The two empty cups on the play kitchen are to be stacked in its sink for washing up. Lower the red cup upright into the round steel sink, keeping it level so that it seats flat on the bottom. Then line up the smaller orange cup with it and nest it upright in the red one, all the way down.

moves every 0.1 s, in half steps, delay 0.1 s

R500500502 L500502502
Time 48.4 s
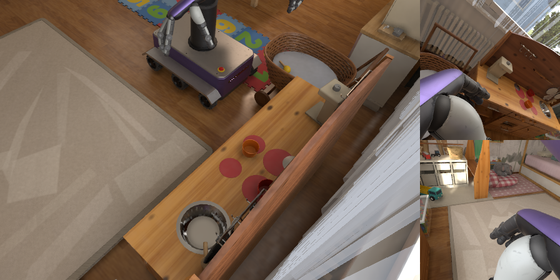C555 R491727530516587454402508481168t526482716i537682718m507683719r478684713l451681680e430625509 L604721636435531431425467557168t526518716i537318718m507317719r478316713l451319680e581723817

Ri499500500m500497500
Ri496500500m500466497r500482502l500496502
Ri493500499m501423474r501428488l503461511
Ri492500499m503407433r503398448l510407492
Ri494501499m503434426r504415408l513395443
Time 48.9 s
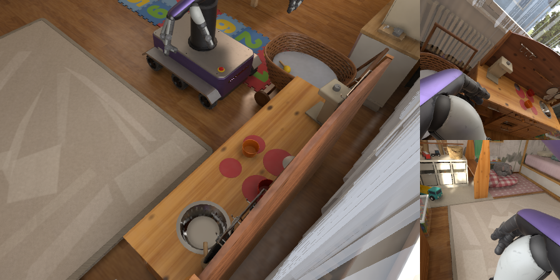C555 R491727530516587454402508481134t526481716i530682718m508602688r478607696l455631690e430625509 L604721636435531431425467557168t526518716i537318718m507317719r478316713l451319680e581723817

Rm503474449r503463421l509435421
Ri499500500m501494481r502494459l502484439
Rm501499489l500501478
Rm500500492r501500497l502500496
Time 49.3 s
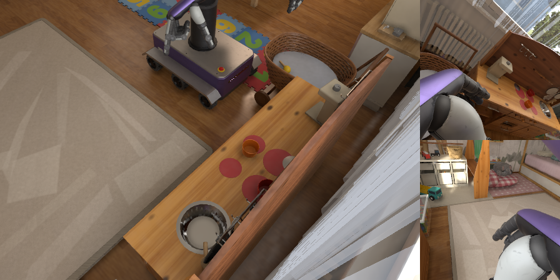C555 R491727530516587454402508481122t526481716i527683717m511576636r483570617l462567609e430625509 L604721636435531431425467557168t526518716i537318718m507317719r478316713l451319680e581723817

Rr500500498l501500497
Rl501500497
hold
Rl500501498
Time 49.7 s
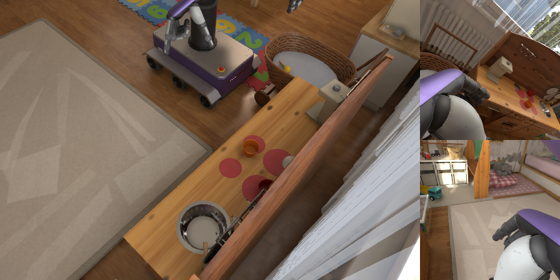C555 R491727530516587454402508481122t526481716i527683717m511576630r483570615l463566607e430625509 L604721636435531431425467557168t526518716i537318718m507317719r478316713l451319680e581723817

R500500502t500502501i499491502l500502498
R510496485t500510501i500482502e500476498 L500500502
R526492459t500513502i500483502e502460496
R539486435500496502500t500513501i500488500e496462498 L504496500498500500500
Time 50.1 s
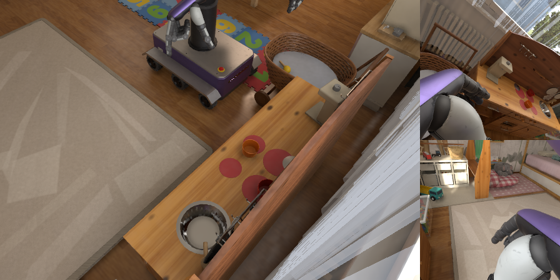C555 R493727525517587454402508481106t526489717i527665720m511576630r483570615l463568605e431621508 L604720636435531431424467557168t526518716i537318718m507317719r478316713l451319680e581723817

R544482423500492504500i500489500e484470500 L504494498498500502500
R547480416500488502500i500489500e480472502 L506492495498500502500
R547478414500486500500t500505498i500489500e482472504 L506490495496500502500
R547476414498484500500t500511500i500496500 L506488495496500502500
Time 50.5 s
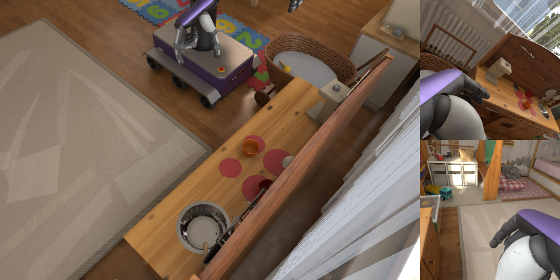C555 R504723507518589457404506473089t526498718i527652720m511576630r483570615l463568605e429614509 L605718634434528430425467557168t526518716i537318718m507317719r478316713l451319680e582724815

R547476414498484500500t500512500i500496500 L507486493496500502500
R547478414498482500500t500512500 L507484491496500502500
R549478412496480500500t500502500i500495500m500500499l500500499 L509484491496500502500
R547478412496480500500t500501500i500499500m500500499e500482500 L509482491496500504500
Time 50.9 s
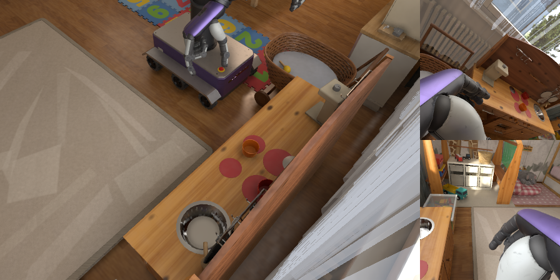C555 R514719487521590462408504460073t527512718i527647720m511576630r483570615l463568605e427610509 L606714632434525430426467558168t526518716i537318718m507317719r478316713l451319680e584725813

R547478414496480500500t500502500i500498500 L509482491494500505500e512514466
R549476414496480500500t500511500i500492500m500500497r500500497l501500497e504490500 L511482489494500505500e510508467
R549472414496480500500t500504500i500501500m500500501r499500500l501500500e504504500 L511476489494500503500e514506464
R545480414498480502500r500500501 L511482489496500502500e514514462
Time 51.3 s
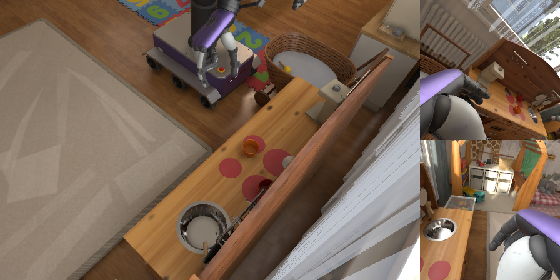C555 R525715468524591467415503447065t527518718i527642720m511576628r483570614l463568603e428607509 L608709629432521429427466560168t526518716i537318718m507317719r478316713l451319680e587726809

R547478412496478500500m500500502l500500502 L511480489494498505500e512514462
R549476412496478498500i500502500r500500501 L511480489494498505500
R547476414496480498500 L511478489494498505500
R547476414496480498500 L509478489494500505500
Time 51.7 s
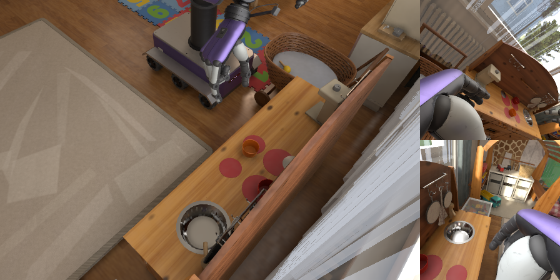C555 R536711448526592472425502434070t526516718i527647720m511576630r483570616l463568604e431605508 L611704625432516428428466561168t526518716i537318718m507317719r478316713l451319680e589728805

R547476414496480498500 L509480489494500503500
R547476414496482498500e536494494 L511482491494500503500
R547476414494482499500 L509482491496498504500
R549476414494482499500 L509484491496498504500
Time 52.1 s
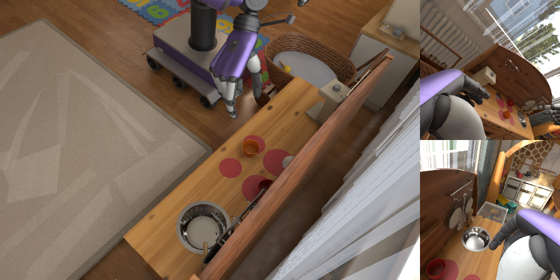C555 R547707429528593478435502424070t526516718i527648720m511576630r483570616l463568604e437602507 L613699622432512428429466562168t526518716i537318718m507317719r478316713l451319680e591728801

R547476416494484501500 L507486493496500502500
R547476416494486499500 L507486493496500502500
R547474416492488499500 L506488495496500502500
R542476425492490499500 L504490498496500502500
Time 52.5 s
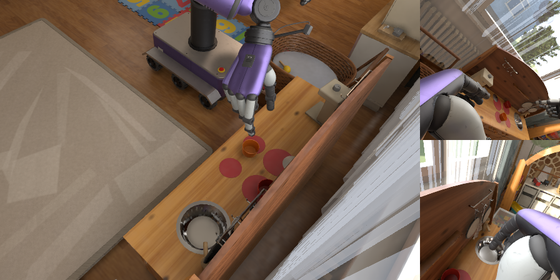C555 R558703409529594483445502416070t526516718i527648720m511576630r483570616l463568604e448602506 L615696620431509428430466563168t526518716i537318718m507317719r478316713l451319680e592729798

R537478435492494497500e574512498 L504492500496500502500
R532482446492498497500 L502494502
R527484455 L502498502
R517490474
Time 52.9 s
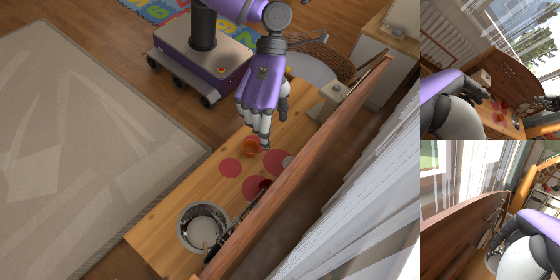C555 R566699396529594485449502414070t526516718i527648720m511576630r483570616l463568604e460602506 L615694619431507428430466563168t526518716i537318718m507317719r478316713l451319680e593729797

L500500502498500500500
hold
hold
hold
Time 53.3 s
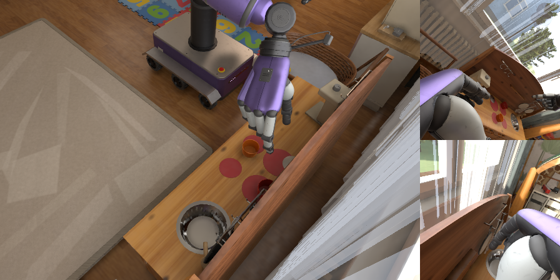C555 R566698394530594481448500415070t526516718i527648720m511576630r483570616l463568604e460602506 L615694619431507428430466563168t526518716i537318718m507317719r478316713l451319680e593729797

hold
L500502504
R499500506 L501504506
L501504506
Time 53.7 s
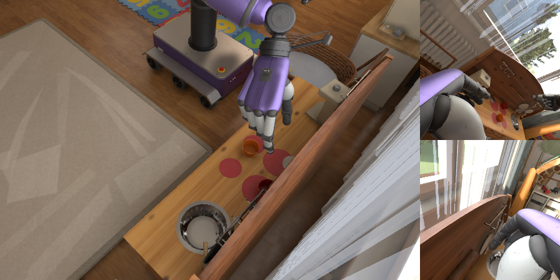C555 R566699394530593481448500415070t526516718i527648720m511576630r483570616l463568604e460602506 L615694619431507428430466563168t526518716i537318718m507317719r478316713l451319680e593729798

hold
hold
R498500504
R498506504e528530499 L500508504e509512477
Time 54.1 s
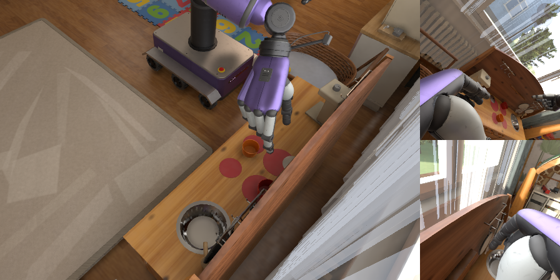C555 R566699395530593481448500415070t526516718i527648720m511576630r483570616l463568604e460602506 L615694619431507428430466563168t526518716i537318718m507317719r478316713l451319680e593729798

R498516504e526546499 L500518504e516520480
R498528504e526558497 L500528504e520528482
R500536504e526564497 L500536502e520536482
R500542504e524570495 L500542502e520542482
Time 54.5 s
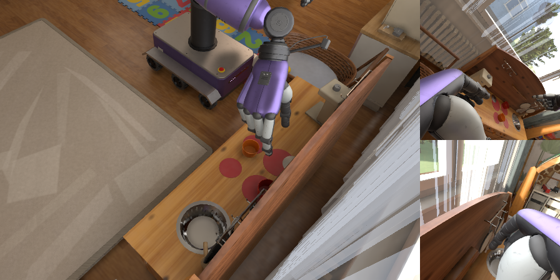C555 R566705395530594481448500415070t526516718i527648720m511576630r483570616l463568604e460610505 L615700619431507428430466563168t526518716i537318718m507317719r478316713l451319680e595734799

R498548504e524574495 L500548504e516544484
R500554504e526576495 L500554504e515542488
R500548504e526570495 L498550504500500502500e514542484
R500540504e526566495 L500544504e514544480
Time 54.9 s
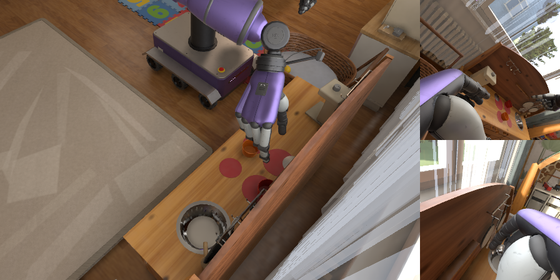C555 R566716395530594481448500415070t526516718i527648720m511576630r483570616l463568604e459622504 L615711619431507428430466563168t526518716i537318718m507317719r478316713l451319680e597742801

R498536504e524564495 L500540504e512544479
R498540504e526564495 L500542504e512544481
R500542502e526562495 L498542502e512544481
R498540502e526562495 L500540502e514544478
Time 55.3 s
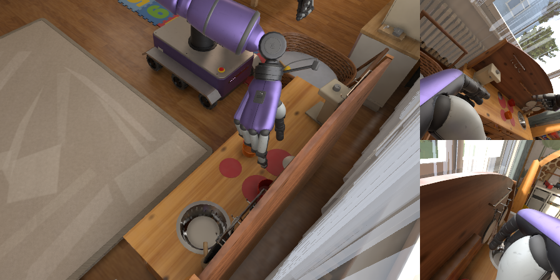C555 R566725395530594481448499415070t526516718i527648720m511576630r483570616l463568604e458633503 L615719619431507428430465563168t526518716i537318718m507317719r478316713l451319680e598750802

R498540504e524562495 L500542502e512544481
R501538506e526562495 L500542504e512544481
R500540504e526562495 L500542504e512544481
R498538502e526560495 L502540504e512544481
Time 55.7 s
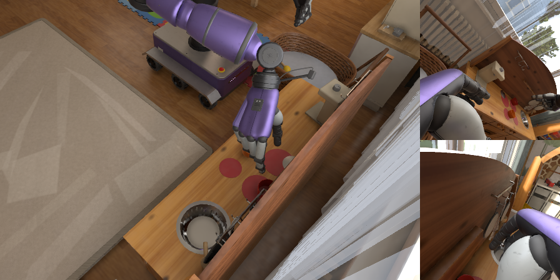C555 R566734395530594481448499415070t526516718i527648720m511576630r483570616l463568604e457643502 L615728619431506428430465563168t526518716i537318718m507317719r478316713l451319680e599758802

R498536502e524560495 L500540502e512544481
R500536504e523560493 L500540502e512544481
R500538504e523560493 L500540504e512546481
R500540502e523562493 L500542504e510546481
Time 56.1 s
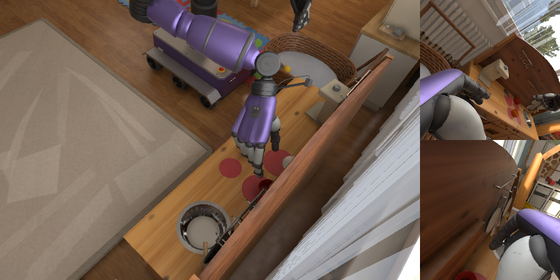C555 R566742395530593481448499415070t526516718i527648720m511576630r483570616l463568604e456653501 L615737619431507428430465563168t526518716i537318718m507317719r478316713l451319680e600766803

R500538502e523562493 L500540502e510546481
R500540504e523562493 L500540502e510544481
R500536504e521560494 L500538502e512544481
R498538502e521560494 L500540504e512544483
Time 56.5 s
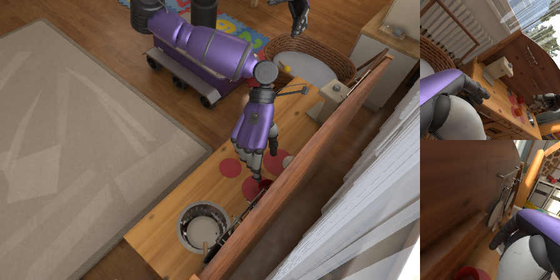C555 R566751395530594481448499415070t526516718i527648720m511576630r483570616l463568604e455664500 L615745619431507428430465563168t526518716i537318718m507317719r478316713l451319680e601774803

R498536502e521560494 L500540504e510546483
R500538502e519562494 L500542502e510546483
R500538502e521562494 L498540502e510546483
R500540502e519564494 L498542502e510546483
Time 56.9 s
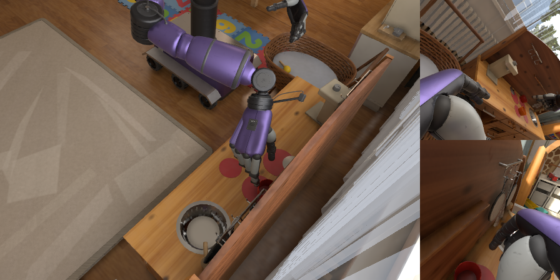C555 R566759395530593481448499415070t526516718i527648720m511576630r483570616l463568604e454674499 L615754619431507428430465563168t526518716i537318718m507317719r478316713l451319680e602782804

R500538504e519564492 L500540502e512546483
R500536504e517564492 L500538502e514546482
R500530502e517562492 L500536504e514546482
R498522500e515560492 L500530504e514546480
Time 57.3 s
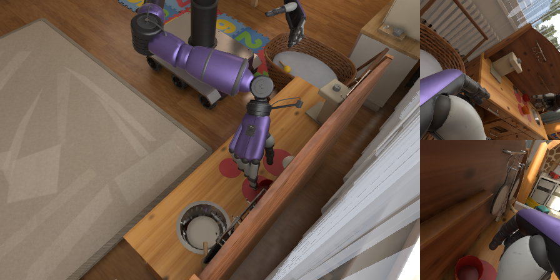C555 R566767395530593481447499415070t526516718i527648720m511576630r483570616l463568604e453685497 L615762620431507428430465563168t526518716i537318718m507317719r478316713l451319680e603791804

R500514502e515548494 L500518502e514534480
Re518534498 L500508500498500498500e514518482
R500496502 L500502502e512508483
Le508506483
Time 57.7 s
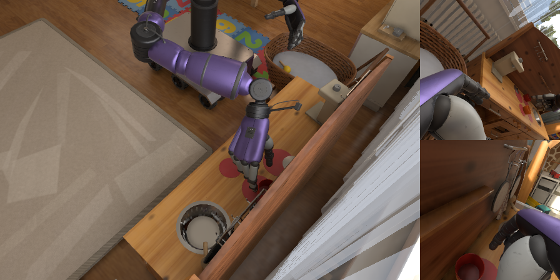C555 R566768395530593481448499415070t526516718i527648720m511576630r483570616l463568604e453691497 L615764619431507428430467563168t526518716i537318718m507317719r478316713l451319680e605794804

hold
hold
hold
R513510492t500505500i500496500
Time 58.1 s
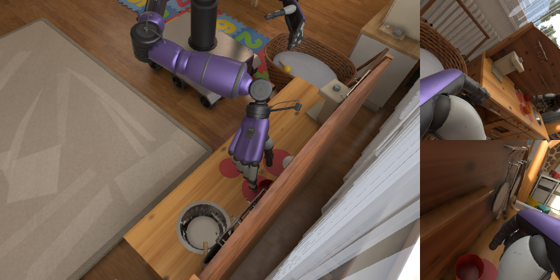C555 R566769395530593481448500415070t526516718i527648720m511576630r483570616l463568604e453691497 L615764619431507428430466563168t526518716i537318718m507317719r478316713l451319680e605794804

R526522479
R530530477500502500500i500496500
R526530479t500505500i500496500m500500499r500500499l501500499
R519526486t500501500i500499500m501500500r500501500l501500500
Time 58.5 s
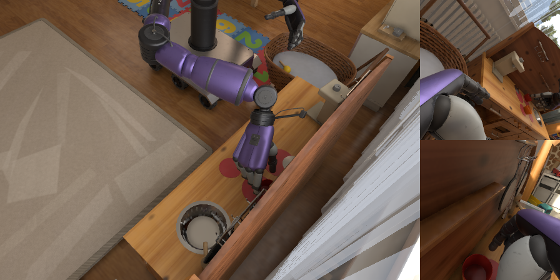C555 R572774390530594483447501415062t527521718i527643720m511576630r483570616l463568604e462693496 L615764619431507427430466563168t526518716i537318718m507317719r478316713l451319680e605794804

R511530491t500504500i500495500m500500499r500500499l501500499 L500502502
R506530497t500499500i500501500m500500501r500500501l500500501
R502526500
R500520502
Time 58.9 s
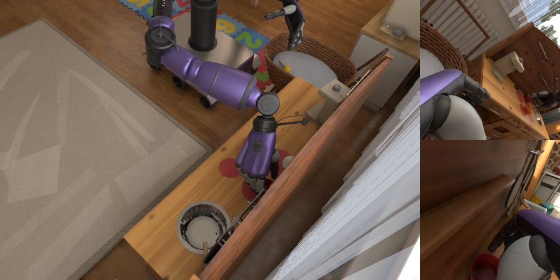C555 R574781388530594482447500415060t527522718i527642720m511576630r483570616l463568605e465696496 L615764619431507428430466563168t526518716i537318718m507317719r478316713l451319680e605794804

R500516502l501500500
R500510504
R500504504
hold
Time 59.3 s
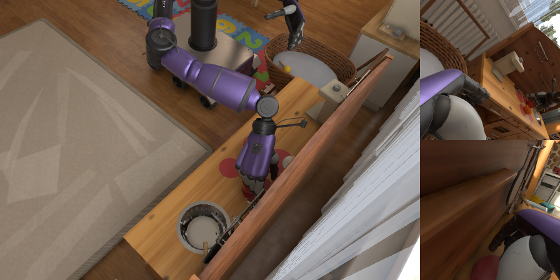C555 R574783388530593481447500415061t527522718i527643720m511576630r483570616l463568605e465697496 L615764619431506428430466563168t526518716i537318718m507317719r478316713l451319680e605794804

hold
R481500506500502500500t500497500i500502500
R459498513500504500500
R448498518500504498500
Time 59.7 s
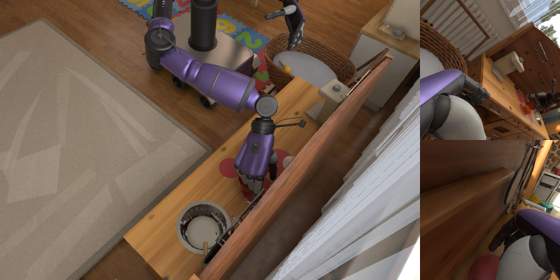C555 R570783389530593480446499416064t527520718i527644720m511576630r483570616l463568605e461697497 L615764619431506428430466563168t526518716i537318718m507317719r478316713l451319680e605794804

R448500522502504498500
R454502523t500499500
R462500522504502502500
R470498521
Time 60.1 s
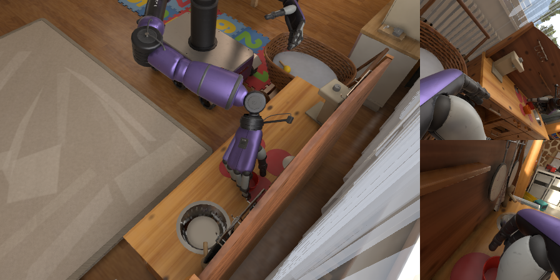C555 R560783393531593479443500418065t526519718i527644720m511576630r483570616l463568605e450696497 L615764619431506428430466563168t526518716i537318718m507317719r478316713l451319680e605794804

R474500519
R478500517
R481500512
R489500507
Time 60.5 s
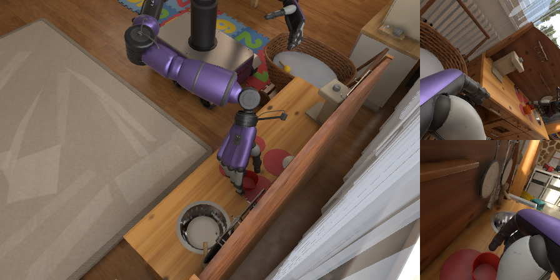C555 R555783396530593479443500418065t526519718i527644720m511576630r483570616l463568605e445696498 L615764619431506428430466563168t526518716i537318718m507317719r478316713l451319680e605794804

hold
hold
hold
R500496504
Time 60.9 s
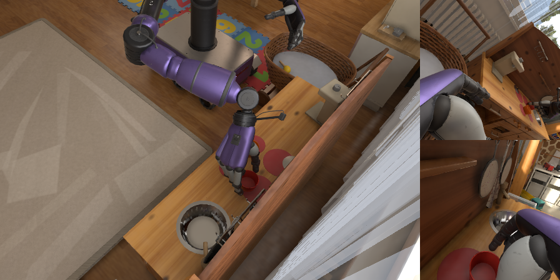C555 R555783397530593480443501418065t526519718i527644720m511576630r483570616l463568605e445696498 L615764619431506428430466563168t526518716i537318718m507317719r478316713l451319680e605794804

hold
Rt500505500i500495500
R500500502
Rt500505500i500495500
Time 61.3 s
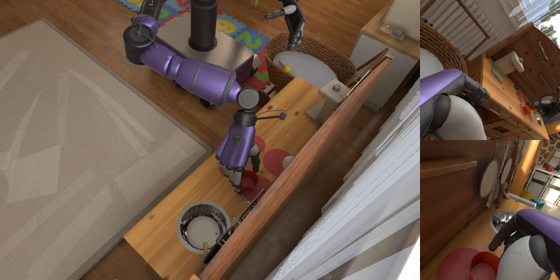C555 R555783397530593480443501418060t527522718i527641720m511576630r483570616l463568605e445696498 L615764619431506428430466563168t526518716i537318718m507317719r478316713l451319680e605794804

Rt500504500i500495500
Rt500504500i500495500
Rt500504500i500495500
Rt500504500i500495500
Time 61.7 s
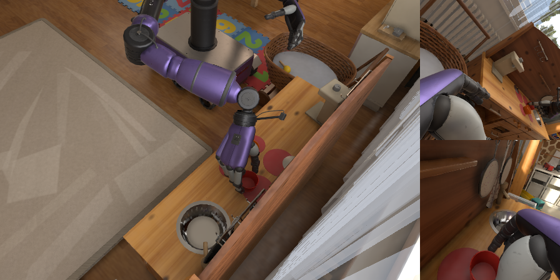C555 R555783397530593480443501418053t527527718i527635720m511576630r483570616l463568605e445696498 L615764619431506428430466563168t526518716i537318718m507317719r478316713l451319680e605794804

Rt500504500i500494500
Rt500504500i500494500
Rt500502500i500497500m500500499r500500499l500500499
Rt500506499i500495499m500500496r500501496l500501496
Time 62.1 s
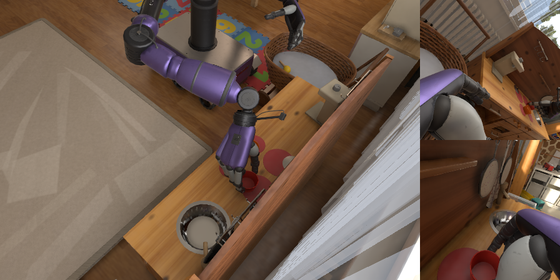C555 R555783397530593480443501418050t527528718i527632720m511576630r483570615l463568604e445696498 L615764619431506428430466563168t526518716i537318718m507317719r478316713l451319680e605794804

Rt500509499i501492499m500499494r500500495l501500495
R498488500m500499494r500500495l501501495
R498470500t500510499i501489499m500500494r500500495l501501496
R489454491m500500494r500501495l501501496
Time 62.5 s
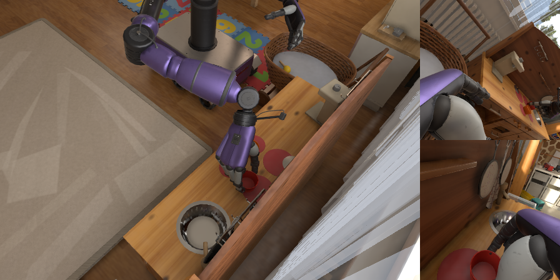C555 R555781397530593480443500418048t526529718i527631720m511576623r483570609l463570599e444695498 L615764619431506428430466563168t526518716i537318718m507317719r478316713l451319680e605794804

R475450479m500500495r500501495l501501496
R457460459500504500500t500511499m500500495r499501495l500501496
R441478442500506500500m500500495r499501495l500501496
R430492433500506500500m500500495r499501495l500501496
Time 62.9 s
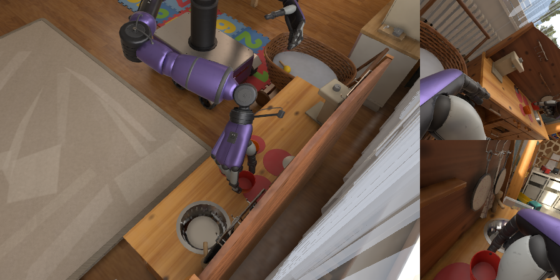C555 R546773388529594480441500419048t526529718i527630720m511576616r483571603l462571593e442692499 L615764619431506427430466563168t526518716i537318718m507317719r478316713l451319680e605794804

R428496432498508498500m500501495l500501496e506504499
R428496434496508498500r500502497l500501497e514504496
R428494432494510499500m500502498l500501498
R428496432494510501500m500502498r500503498
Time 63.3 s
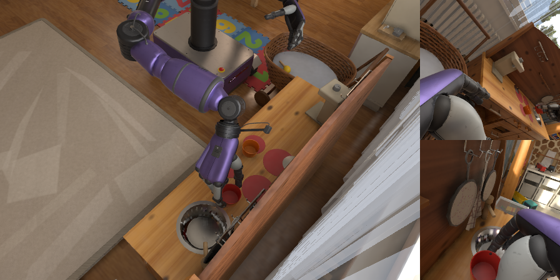C555 R531772372528594479437502422048t526529718i527630720m511577611r483573599l462573589e440691499 L615764619432507427430466563168t526518716i537318718m507317719r478316713l451319680e605794804

R428498434496510500500
R435498437494508501500
R439498444494508501500
R451504455
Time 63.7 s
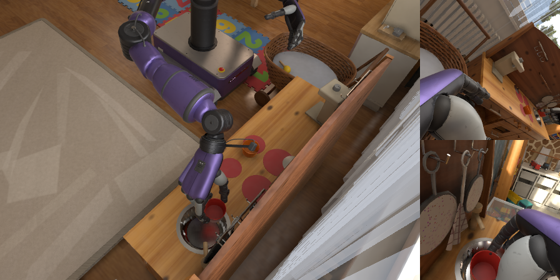C555 R516773358527594479434503425049t526529718i527630720m511579609r483575598l461573589e442692498 L615764619432507427430466563168t526518716i537318718m507317719r478316713l451319680e605794804

R462514466492506501500
R473524477
R487530489
R494524499494502503500
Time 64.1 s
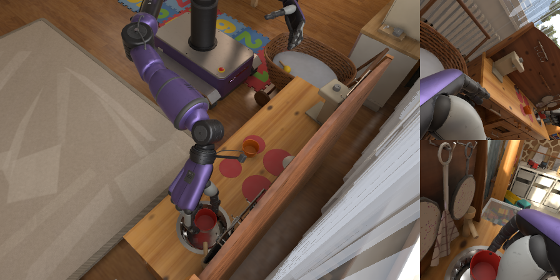C555 R510778351527594478433502426049t526529718i527630720m511579609r483575598l461573589e444694498 L615764619432507427430466563168t526518716i537318718m507317719r478316713l451319680e605794804

R498510502
hold
hold
hold
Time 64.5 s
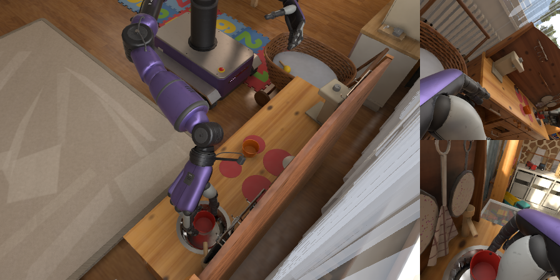C555 R510779351526593475432500426049t526529718i527630720m511579609r483575598l461573589e444695498 L615764619431506428430466563168t526518716i537318718m507317719r478316713l451319680e605794804

hold
hold
R502496504
hold
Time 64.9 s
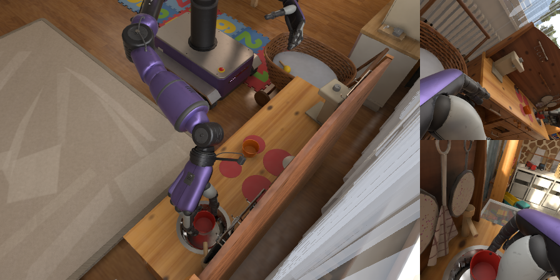C555 R510779351526593475432500427049t526529718i527630720m511579609r483575598l461573589e444695498 L615764619431506428430466563168t526518716i537318718m507317719r478316713l451319680e605794804

hold
hold
R500520504
R501542506
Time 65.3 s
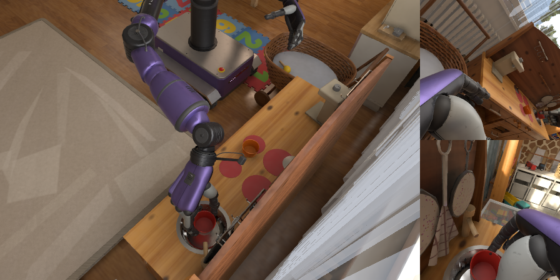C555 R510781351526593476432500426049t526529718i527630720m511579609r483575598l461573589e445695498 L615764619431506428430466563168t526518716i537318718m507317719r478316713l451319680e605794804

R501556506
R500552504
R500542504
R499536506
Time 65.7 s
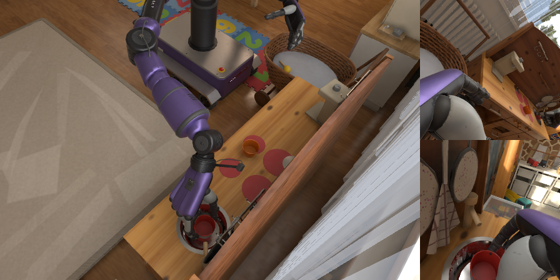C555 R511793351526593476432500426049t526529718i527630720m511579609r483575598l461573589e447700498 L615764619431507428430466563168t526518716i537318718m507317719r478316713l451319680e605794804

R498528504t501510499r499501499
R498524504
R500518504
R500514504
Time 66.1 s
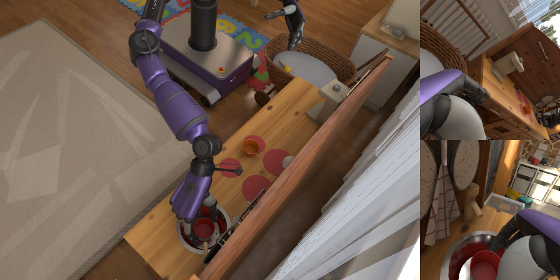C555 R510799351526593476432500426049t527529718i527630720m511579609r482575598l461573589e449702498 L615764619431507428430466563168t526518716i537318718m507317719r478316713l451319680e605794804

R498506504
hold
hold
R500500504
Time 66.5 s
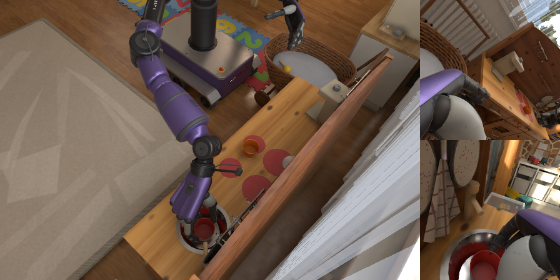C555 R510800351526593475432500427049t527529718i527630720m511579609r482575598l461573589e449703499 L615764619431506428430466563168t526518716i537318718m507317719r478316713l451319680e605794804

Rt500508499i500493499
Rt500503500i500498500
Rt500499500i500501500l500500501
Rt500497500i500502500l500500501
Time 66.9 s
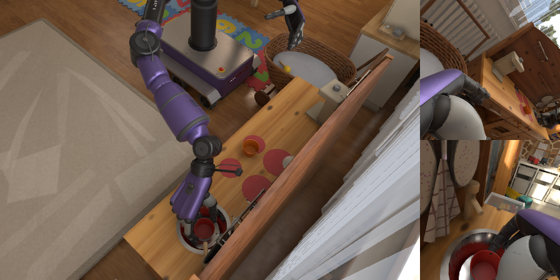C555 R510800351526593475432500427050t527529718i526632720m511579609r482575598l461573589e449703499 L615764619431506428430466563168t526518716i537318718m507317719r478316713l451319680e605794804

Rt500496500i500503500l501500500
Rt500496500i500504500l501500500
Rt499494500i500509500m500498509r500497507l502497506
Rt499496500m500496513r500498506l501498505
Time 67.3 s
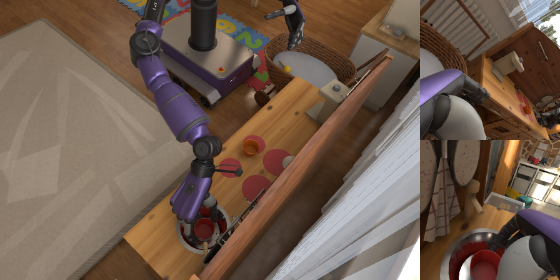C555 R510800351526593475432500427058t527524718i526637720m511578611r482574599l461572590e449703499 L615764619431506428430466563168t526518716i537318718m507317719r478316713l451319680e605794804

Rt499498500m500497513r500497512l502497510
Ri500501500m500500511r501499507l500499506
R498494504m500501507r501500506l500500505
R498476504t500501500m500501505r500500504l500500503
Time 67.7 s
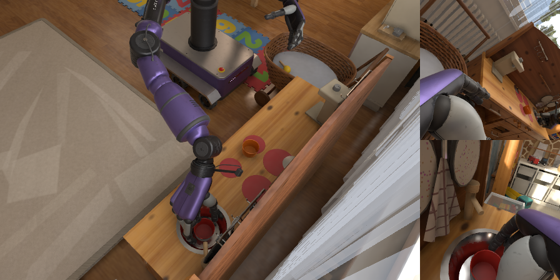C555 R510800351526593475432500427061t526522718i526642720m511576628r483572610l462569600e449703499 L615764619431506428430466563168t526518716i537318718m507317719r478316713l451319680e605794804

R500452504l501500503
R502426504r499499503
R503410506r500499502l501499502
R511408523502498500500r500499502
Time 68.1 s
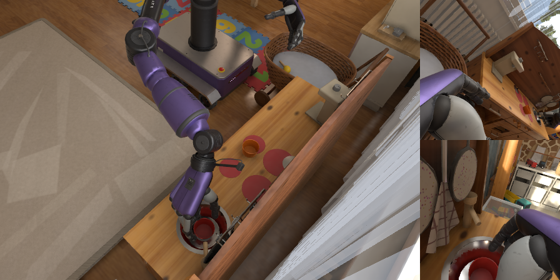C555 R510786352526593474432499427061t526522718i526642720m511576630r482571614l462569603e444697498 L615764619431506428430466563168t526518716i537318718m507317719r478316713l451319680e605794804

R523414544502496500500e494474499
R538442568502494498500l501500501
R548470587504490498500
R551492597504488498500
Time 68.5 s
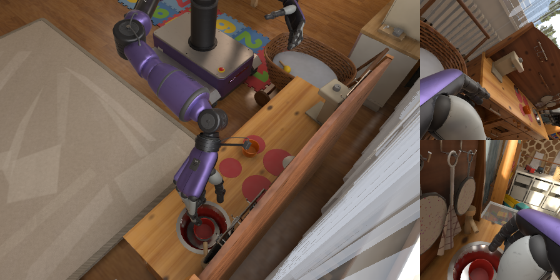C555 R517772365527592473434497425060t526522718i526642720m511576630r483570615l463568604e433691500 L615764619431506428430466563168t526518716i537318718m507317719r478316713l451319680e605794804

R551498597506486497500
R549498597508486497500
R549498597508486497500
R551496597508484497500
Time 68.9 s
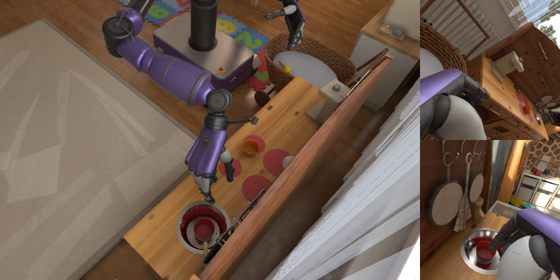C555 R528771386530592474440497420060t526522718i526642720m511576630r483570616l463568604e424691503 L615764619431506428430466563168t526518716i537318718m507317719r478316713l451319680e605794804

R551496597508484499500e500498500
R551496599506484499500
R551496599506486497500
R549498599506486499500
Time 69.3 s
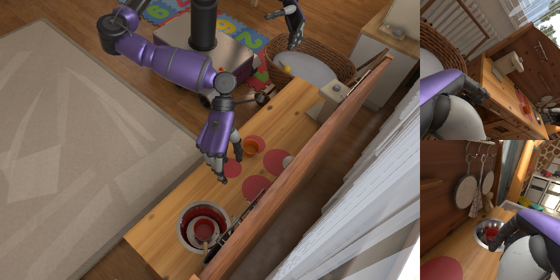C555 R539770407534591477448497415060t526522718i526642720m511576630r483570616l463568604e420690505 L615764619431506428430466563168t526518716i537318718m507317719r478316713l451319680e605794804

R551496597506486499500
R553496597506486499500
R551498595506488499500
R546498585506490499500e521504492
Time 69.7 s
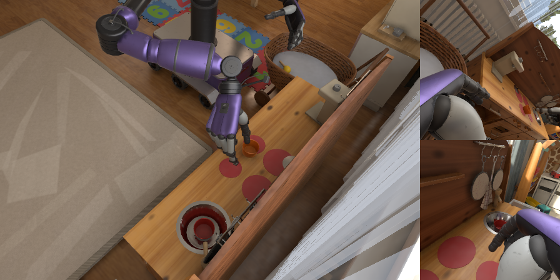C555 R550768428536591480455498411060t526522718i526642720m511576630r483570616l463568604e421691505 L615764619431506428430466563168t526518716i537318718m507317719r478316713l451319680e605794804

R538498574506492499500e523504491
R533498563e529504489
R526500551
R517500530
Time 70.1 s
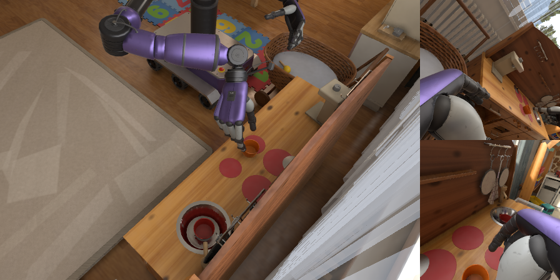C555 R557768441537591481458499409060t526522718i526642720m511576630r483570616l463568604e424691503 L615765619431507427430466563168t526518716i537318718m507317719r478316713l451319680e605795804

hold
hold
hold
R507518493t500503500i500497500
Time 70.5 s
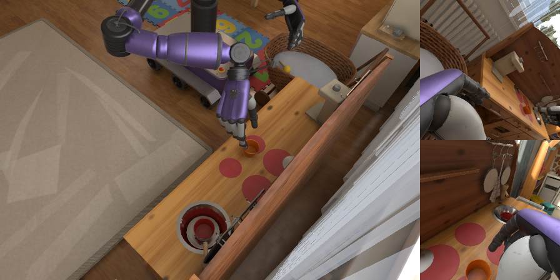C555 R558768443537591483458500409060t526522718i526642720m511576630r483570616l463568604e425691503 L615764619431507428430466563168t526518716i537318718m507317719r478316713l451319680e605795804

R512536485500502498500m500500499r500500499l500500499
R512548485502502500500m500500501r500500501l501500500
R509544489500502500500t500503500i500497500m500500499r500500499l500500499
R506534497t500501500i500499500m500500501r500500501l500500501
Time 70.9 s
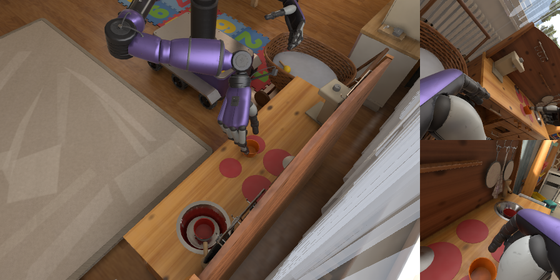C555 R560777439537592484457501410056t526525718i526639720m511576630r483570616l463568604e429694502 L615764619431507427430466563168t526518716i537318718m507317719r478316713l451319680e605795804

R502528500
R500526502t500499500
R500522502
R500512504
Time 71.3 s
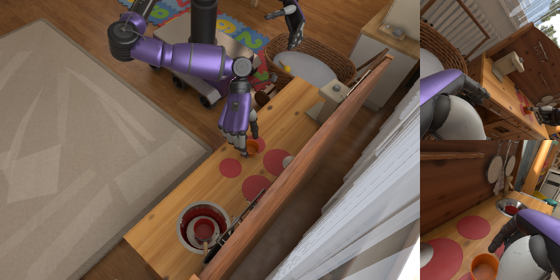C555 R561783439537592483457501410055t526525718i526638720m511576630r483570616l462568605e429696502 L615764619431507428430466563168t526518716i537318718m507317719r478316713l451319680e605795804

hold
hold
hold
Rt500504500i500495500
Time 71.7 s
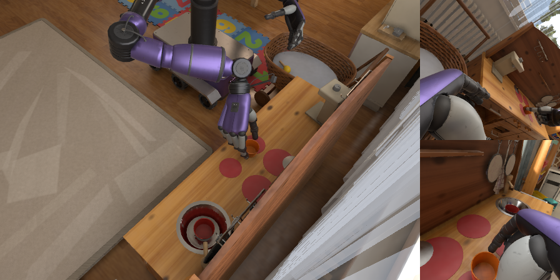C555 R561783439537591483457501410055t526525718i526638720m511576630r483570616l462568605e429696502 L615764619431507428430466563168t526518716i537318718m507317719r478316713l451319680e605795804

Rt500505500i500494500
Rt500505500i500494500
Rt500505500i500493500
Rt500504500i500493500
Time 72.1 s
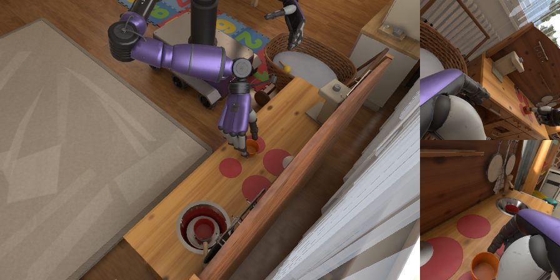C555 R561783439537591483457501410047t527531718i526631720m511576630r483570616l462568605e430696502 L615764619431506428430466563168t526518716i537318718m507317719r478316713l451319680e605795804

Rt500504500i500493500
Rt500502499i500496499m500500499r500500499l501500499
Rt500506499i500494499m500500496r500500496l501501496
Rt501510499i501491498m500499494r500500495l501501495
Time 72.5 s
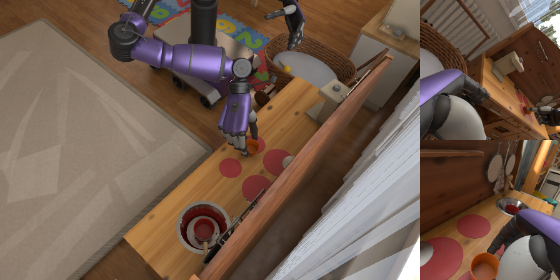C555 R561783439537591483457501410045t526531718i526628720m511576629r483570615l463569603e430696502 L615764619431506428430466563168t526518716i537318718m507317719r478316713l451319680e605795804

Rm500499494r500500495l501501495
R500494502t501512498i501489498m500500494r500500495l501501496
R498478498t500511499m500500494r500501495l501501496
R495462494m500500495r500501495l501501496
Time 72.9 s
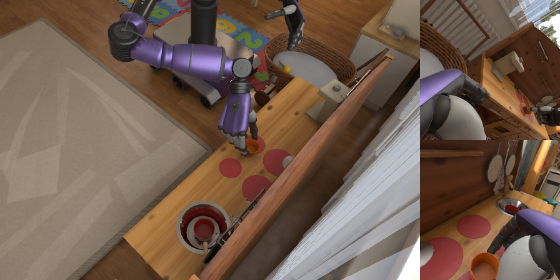C555 R561782438537591483457500410043t526532718i526628719m511576620r483571608l463570597e429695502 L615764619431507428430466563168t526518716i537318718m507317719r478316713l451319680e605795804

R486452479m500500495r500501495l500501496
R473456459502502500500m500500495r499501495l500501496
R460470434502504500500m500500495r499501495l500501496e490488503
R451486419500506498500m500501496r499501496l500501496e492492503
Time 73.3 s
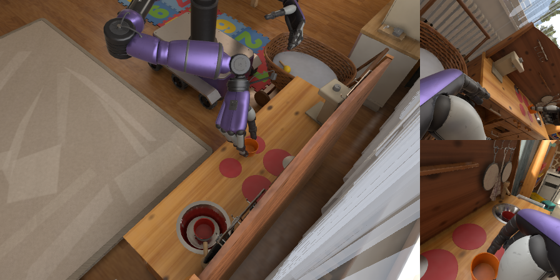C555 R555773429536592483456501410044t526532718i526628719m511575614r483572602l462572592e426692503 L615764619431506428430466563168t526518716i537318718m507317719r478316713l451319680e605794804

R446496413498510498500m500502497r500502497l500501497
R444500414498512500500
R446496413496512498500t501511499m500502498r499503499l500501499
R446496413494512499500
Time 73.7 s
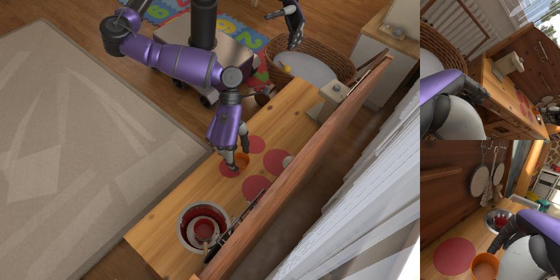C555 R544773410535592482450503414045t526532718i526628719m511578610r483574599l462573589e423691504 L615764619431507427430466563168t526518716i537318718m507317719r478316713l451319680e605794804

R444500414494514501500
R446500413496514500500
R448498413494514501500e535508488
R446496413494516501500e539508488
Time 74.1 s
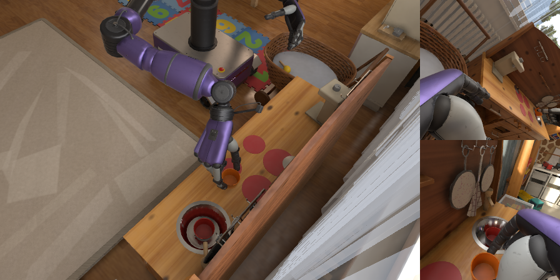C555 R532773390534592480443503418045t526532718i526628719m511579609r482575598l461574589e425691503 L615764619432507427430466563168t526518716i537318718m507317719r478316713l451319680e605794804

R446496413494514501500e541510487
R444498414494514501500
R446498415492514501500
R446500417492512501500
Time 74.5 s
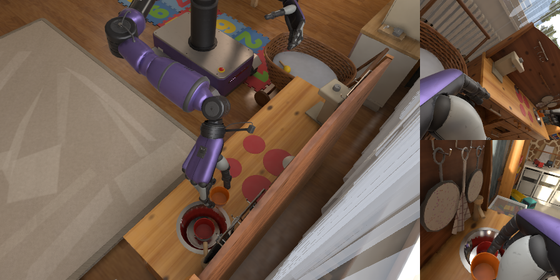C555 R521773370532592477436503423045t526532718i526628719m511579609r482575598l461574589e431691501 L615764619432507427430466563168t526518716i537318718m507317719r478316713l451319680e605794804

R451502425492510501500
R456508434492510501500
R468518451
R478530466
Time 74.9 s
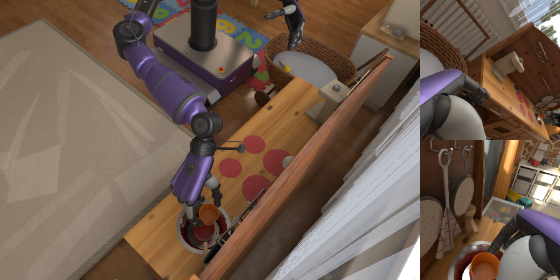C555 R512775355532592476433504426045t526532718i526628719m511579609r482575598l461574589e438693499 L615764619432507427430466563168t526518716i537318718m507317719r478316713l451319680e605794804

R488536483
R493536495
R496520502
R498506504
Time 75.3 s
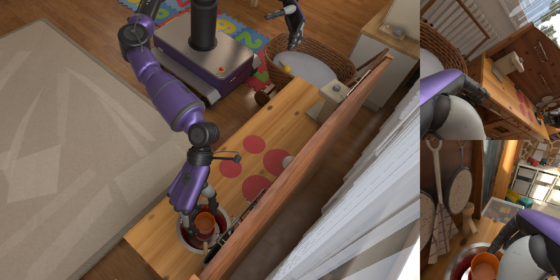C555 R510782352531591474432502427045t526532718i526628719m511579609r482575598l461574589e440696499 L615764619431507428430466563168t526518716i537318718m507317719r478316713l451319680e605794804

hold
hold
R498514502
R498526500
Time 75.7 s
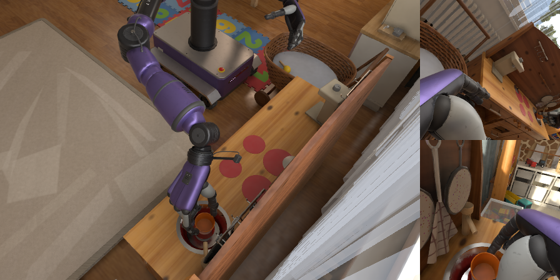C555 R510783352530591473432501427045t526532718i526628719m511579609r482575598l461574589e440696499 L615764619431506428430466563168t526518716i537318718m507317719r478316713l451319680e605794804

R498534500
R498534502
R498528504
R500524504
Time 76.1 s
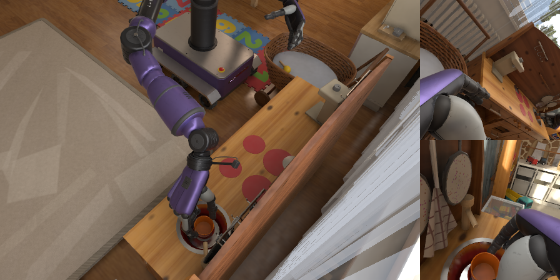C555 R510791351531591473432501427045t526532718i526628719m511579609r482575598l461574589e442699499 L615764619431507428430466563168t526518716i537318718m507317719r478316713l451319680e605794804

R500520504t502511499r500501499
R498516504
R498506504
hold
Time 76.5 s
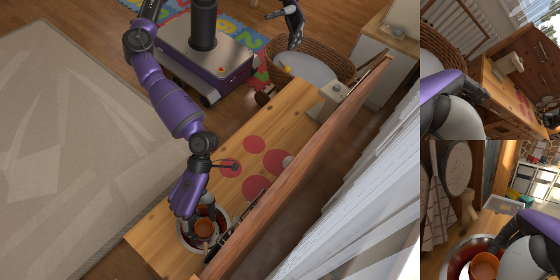C555 R509795352530591473432501427045t527532718i526628719m511579609r482575598l461574589e442701499 L615764619431507428430466563168t526518716i537318718m507317719r478316713l451319680e605794804

hold
hold
Rt501508499i501492499
Rt500503500i500497500
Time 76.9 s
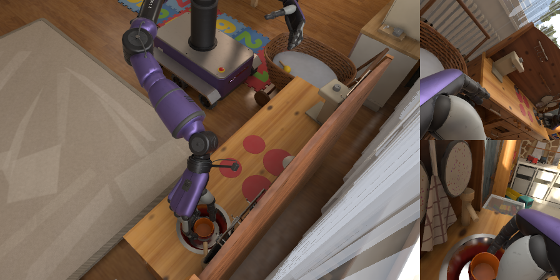C555 R509795352530591473432501427045t527532718i526628719m511579609r482575598l461574589e443701499 L615764619431507428430466563168t526518716i537318718m507317719r478316713l451319680e605794804

Rt500499500i500501500l500500501
Rt500498500i500502500l500500501
Rt500497500i500503500l501500500
Rt500496500i500504500l501500500
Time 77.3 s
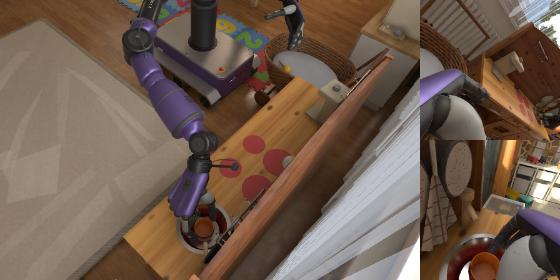C555 R509795352530591473432501427049t527529718i526630720m511579609r482575598l461574589e443701499 L615764619431507428430466563168t526518716i537318718m507317719r478316713l451319680e605794804

Rt500493500i500508500m500498509r500496505l501497506
Rt500496500m500499510r501495507l501498505
Rm500499510r500499509l501498507
Rt499501500m500500510r500499505
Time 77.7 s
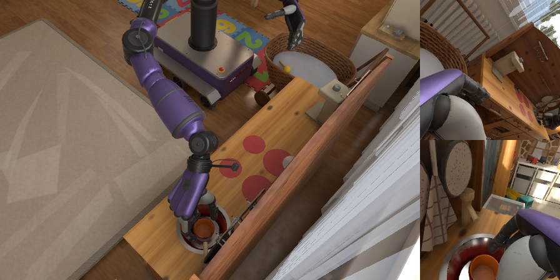C555 R509794352530591473432501427057t527524718i526638720m511577619r483571605l461571595e443701499 L615764619431507428430466563168t526518716i537318718m507317719r478316713l451319680e605794804

R500494504m500499509r500499503l502496506
R500478504m500500507r500500504l501498507
R500458502r500500504l501498505
R498438504m500500502r500500504l501500503
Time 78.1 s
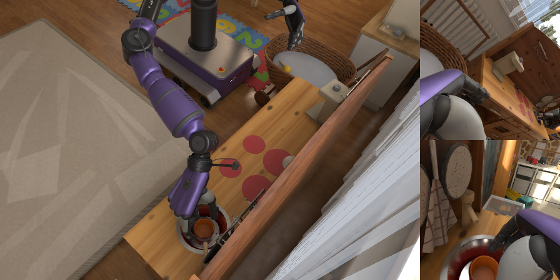C555 R509790351530591472431500427056t526525718i526638720m511576629r483571611l462568603e441699499 L615764619431506428430466563168t526518716i537318718m507317719r478316713l451319680e605794804

R499428510r500500504l501500502
R499418524r500500504e502476496
R495412541
R491422563502498500500
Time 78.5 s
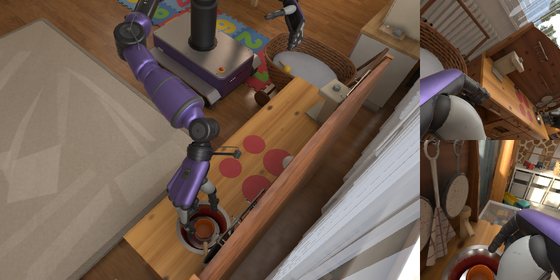C555 R509773356530591470431499428056t526525718i526638720m511576630r483571615l463568605e433692501 L615764619431506428430466563168t526518716i537318718m507317719r478316713l451319680e605794804

R489442580
R488462588
R488468590
R487472582
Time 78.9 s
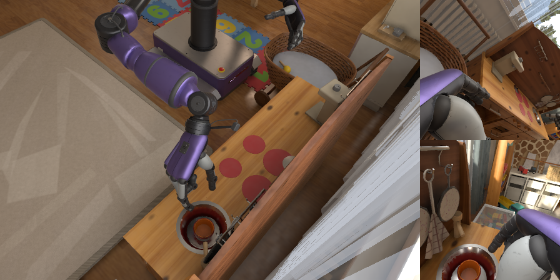C555 R506762374529590468431497428056t526525718i526638720m511576630r483571616l463568605e416688506 L615764619431506428430466563168t526518716i537318718m507317719r478316713l451319680e605794804

R490476572
R491484559
R493488549
R497492528
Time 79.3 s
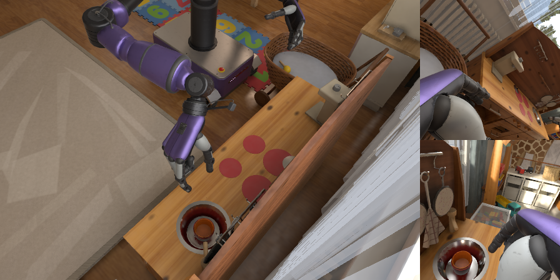C555 R504757388530590470431498427056t526525718i526638720m511576630r483571616l463568605e407686511 L615764619431506428430466563168t526518716i537318718m507317719r478316713l451319680e605794804

R499498510
hold
hold
hold
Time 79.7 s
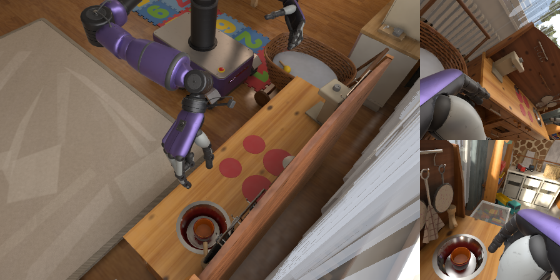C555 R504757389530591472432500427056t526525718i526638720m511576630r483571616l463568605e407686511 L615764619431507427430466563168t526518716i537318718m507317719r478316713l451319680e605794804

hold
hold
hold
hold
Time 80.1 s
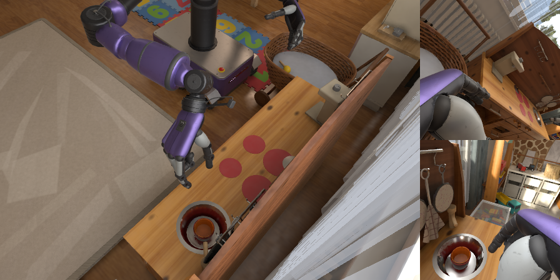C555 R504757389530591473432500427056t526525718i526638720m511576630r483571616l463568605e407686511 L615764619431507427430466563168t526518716i537318718m507317719r478316713l451319680e605794804

hold
hold
hold
hold
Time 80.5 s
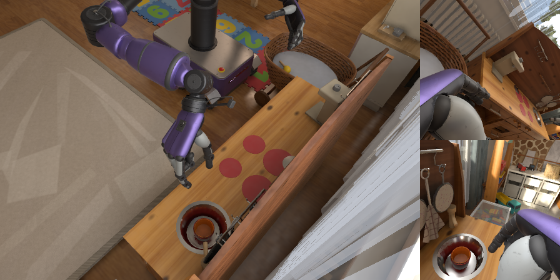C555 R504757389530591472432500427056t526525718i526638720m511576630r483571616l463568605e407686511 L615764619431506428430466563168t526518716i537318718m507317719r478316713l451319680e605794804

hold
hold
hold
hold
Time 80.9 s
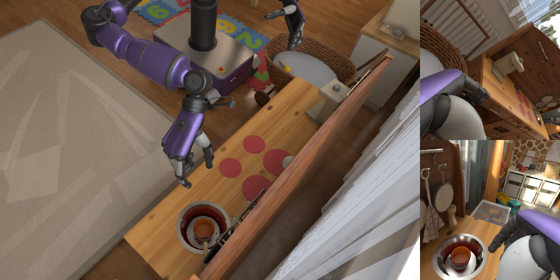C555 R504757389530591472432500427056t526525718i526638720m511576630r483571616l463568605e407686511 L615764619431506428430466563168t526518716i537318718m507317719r478316713l451319680e605794804

done
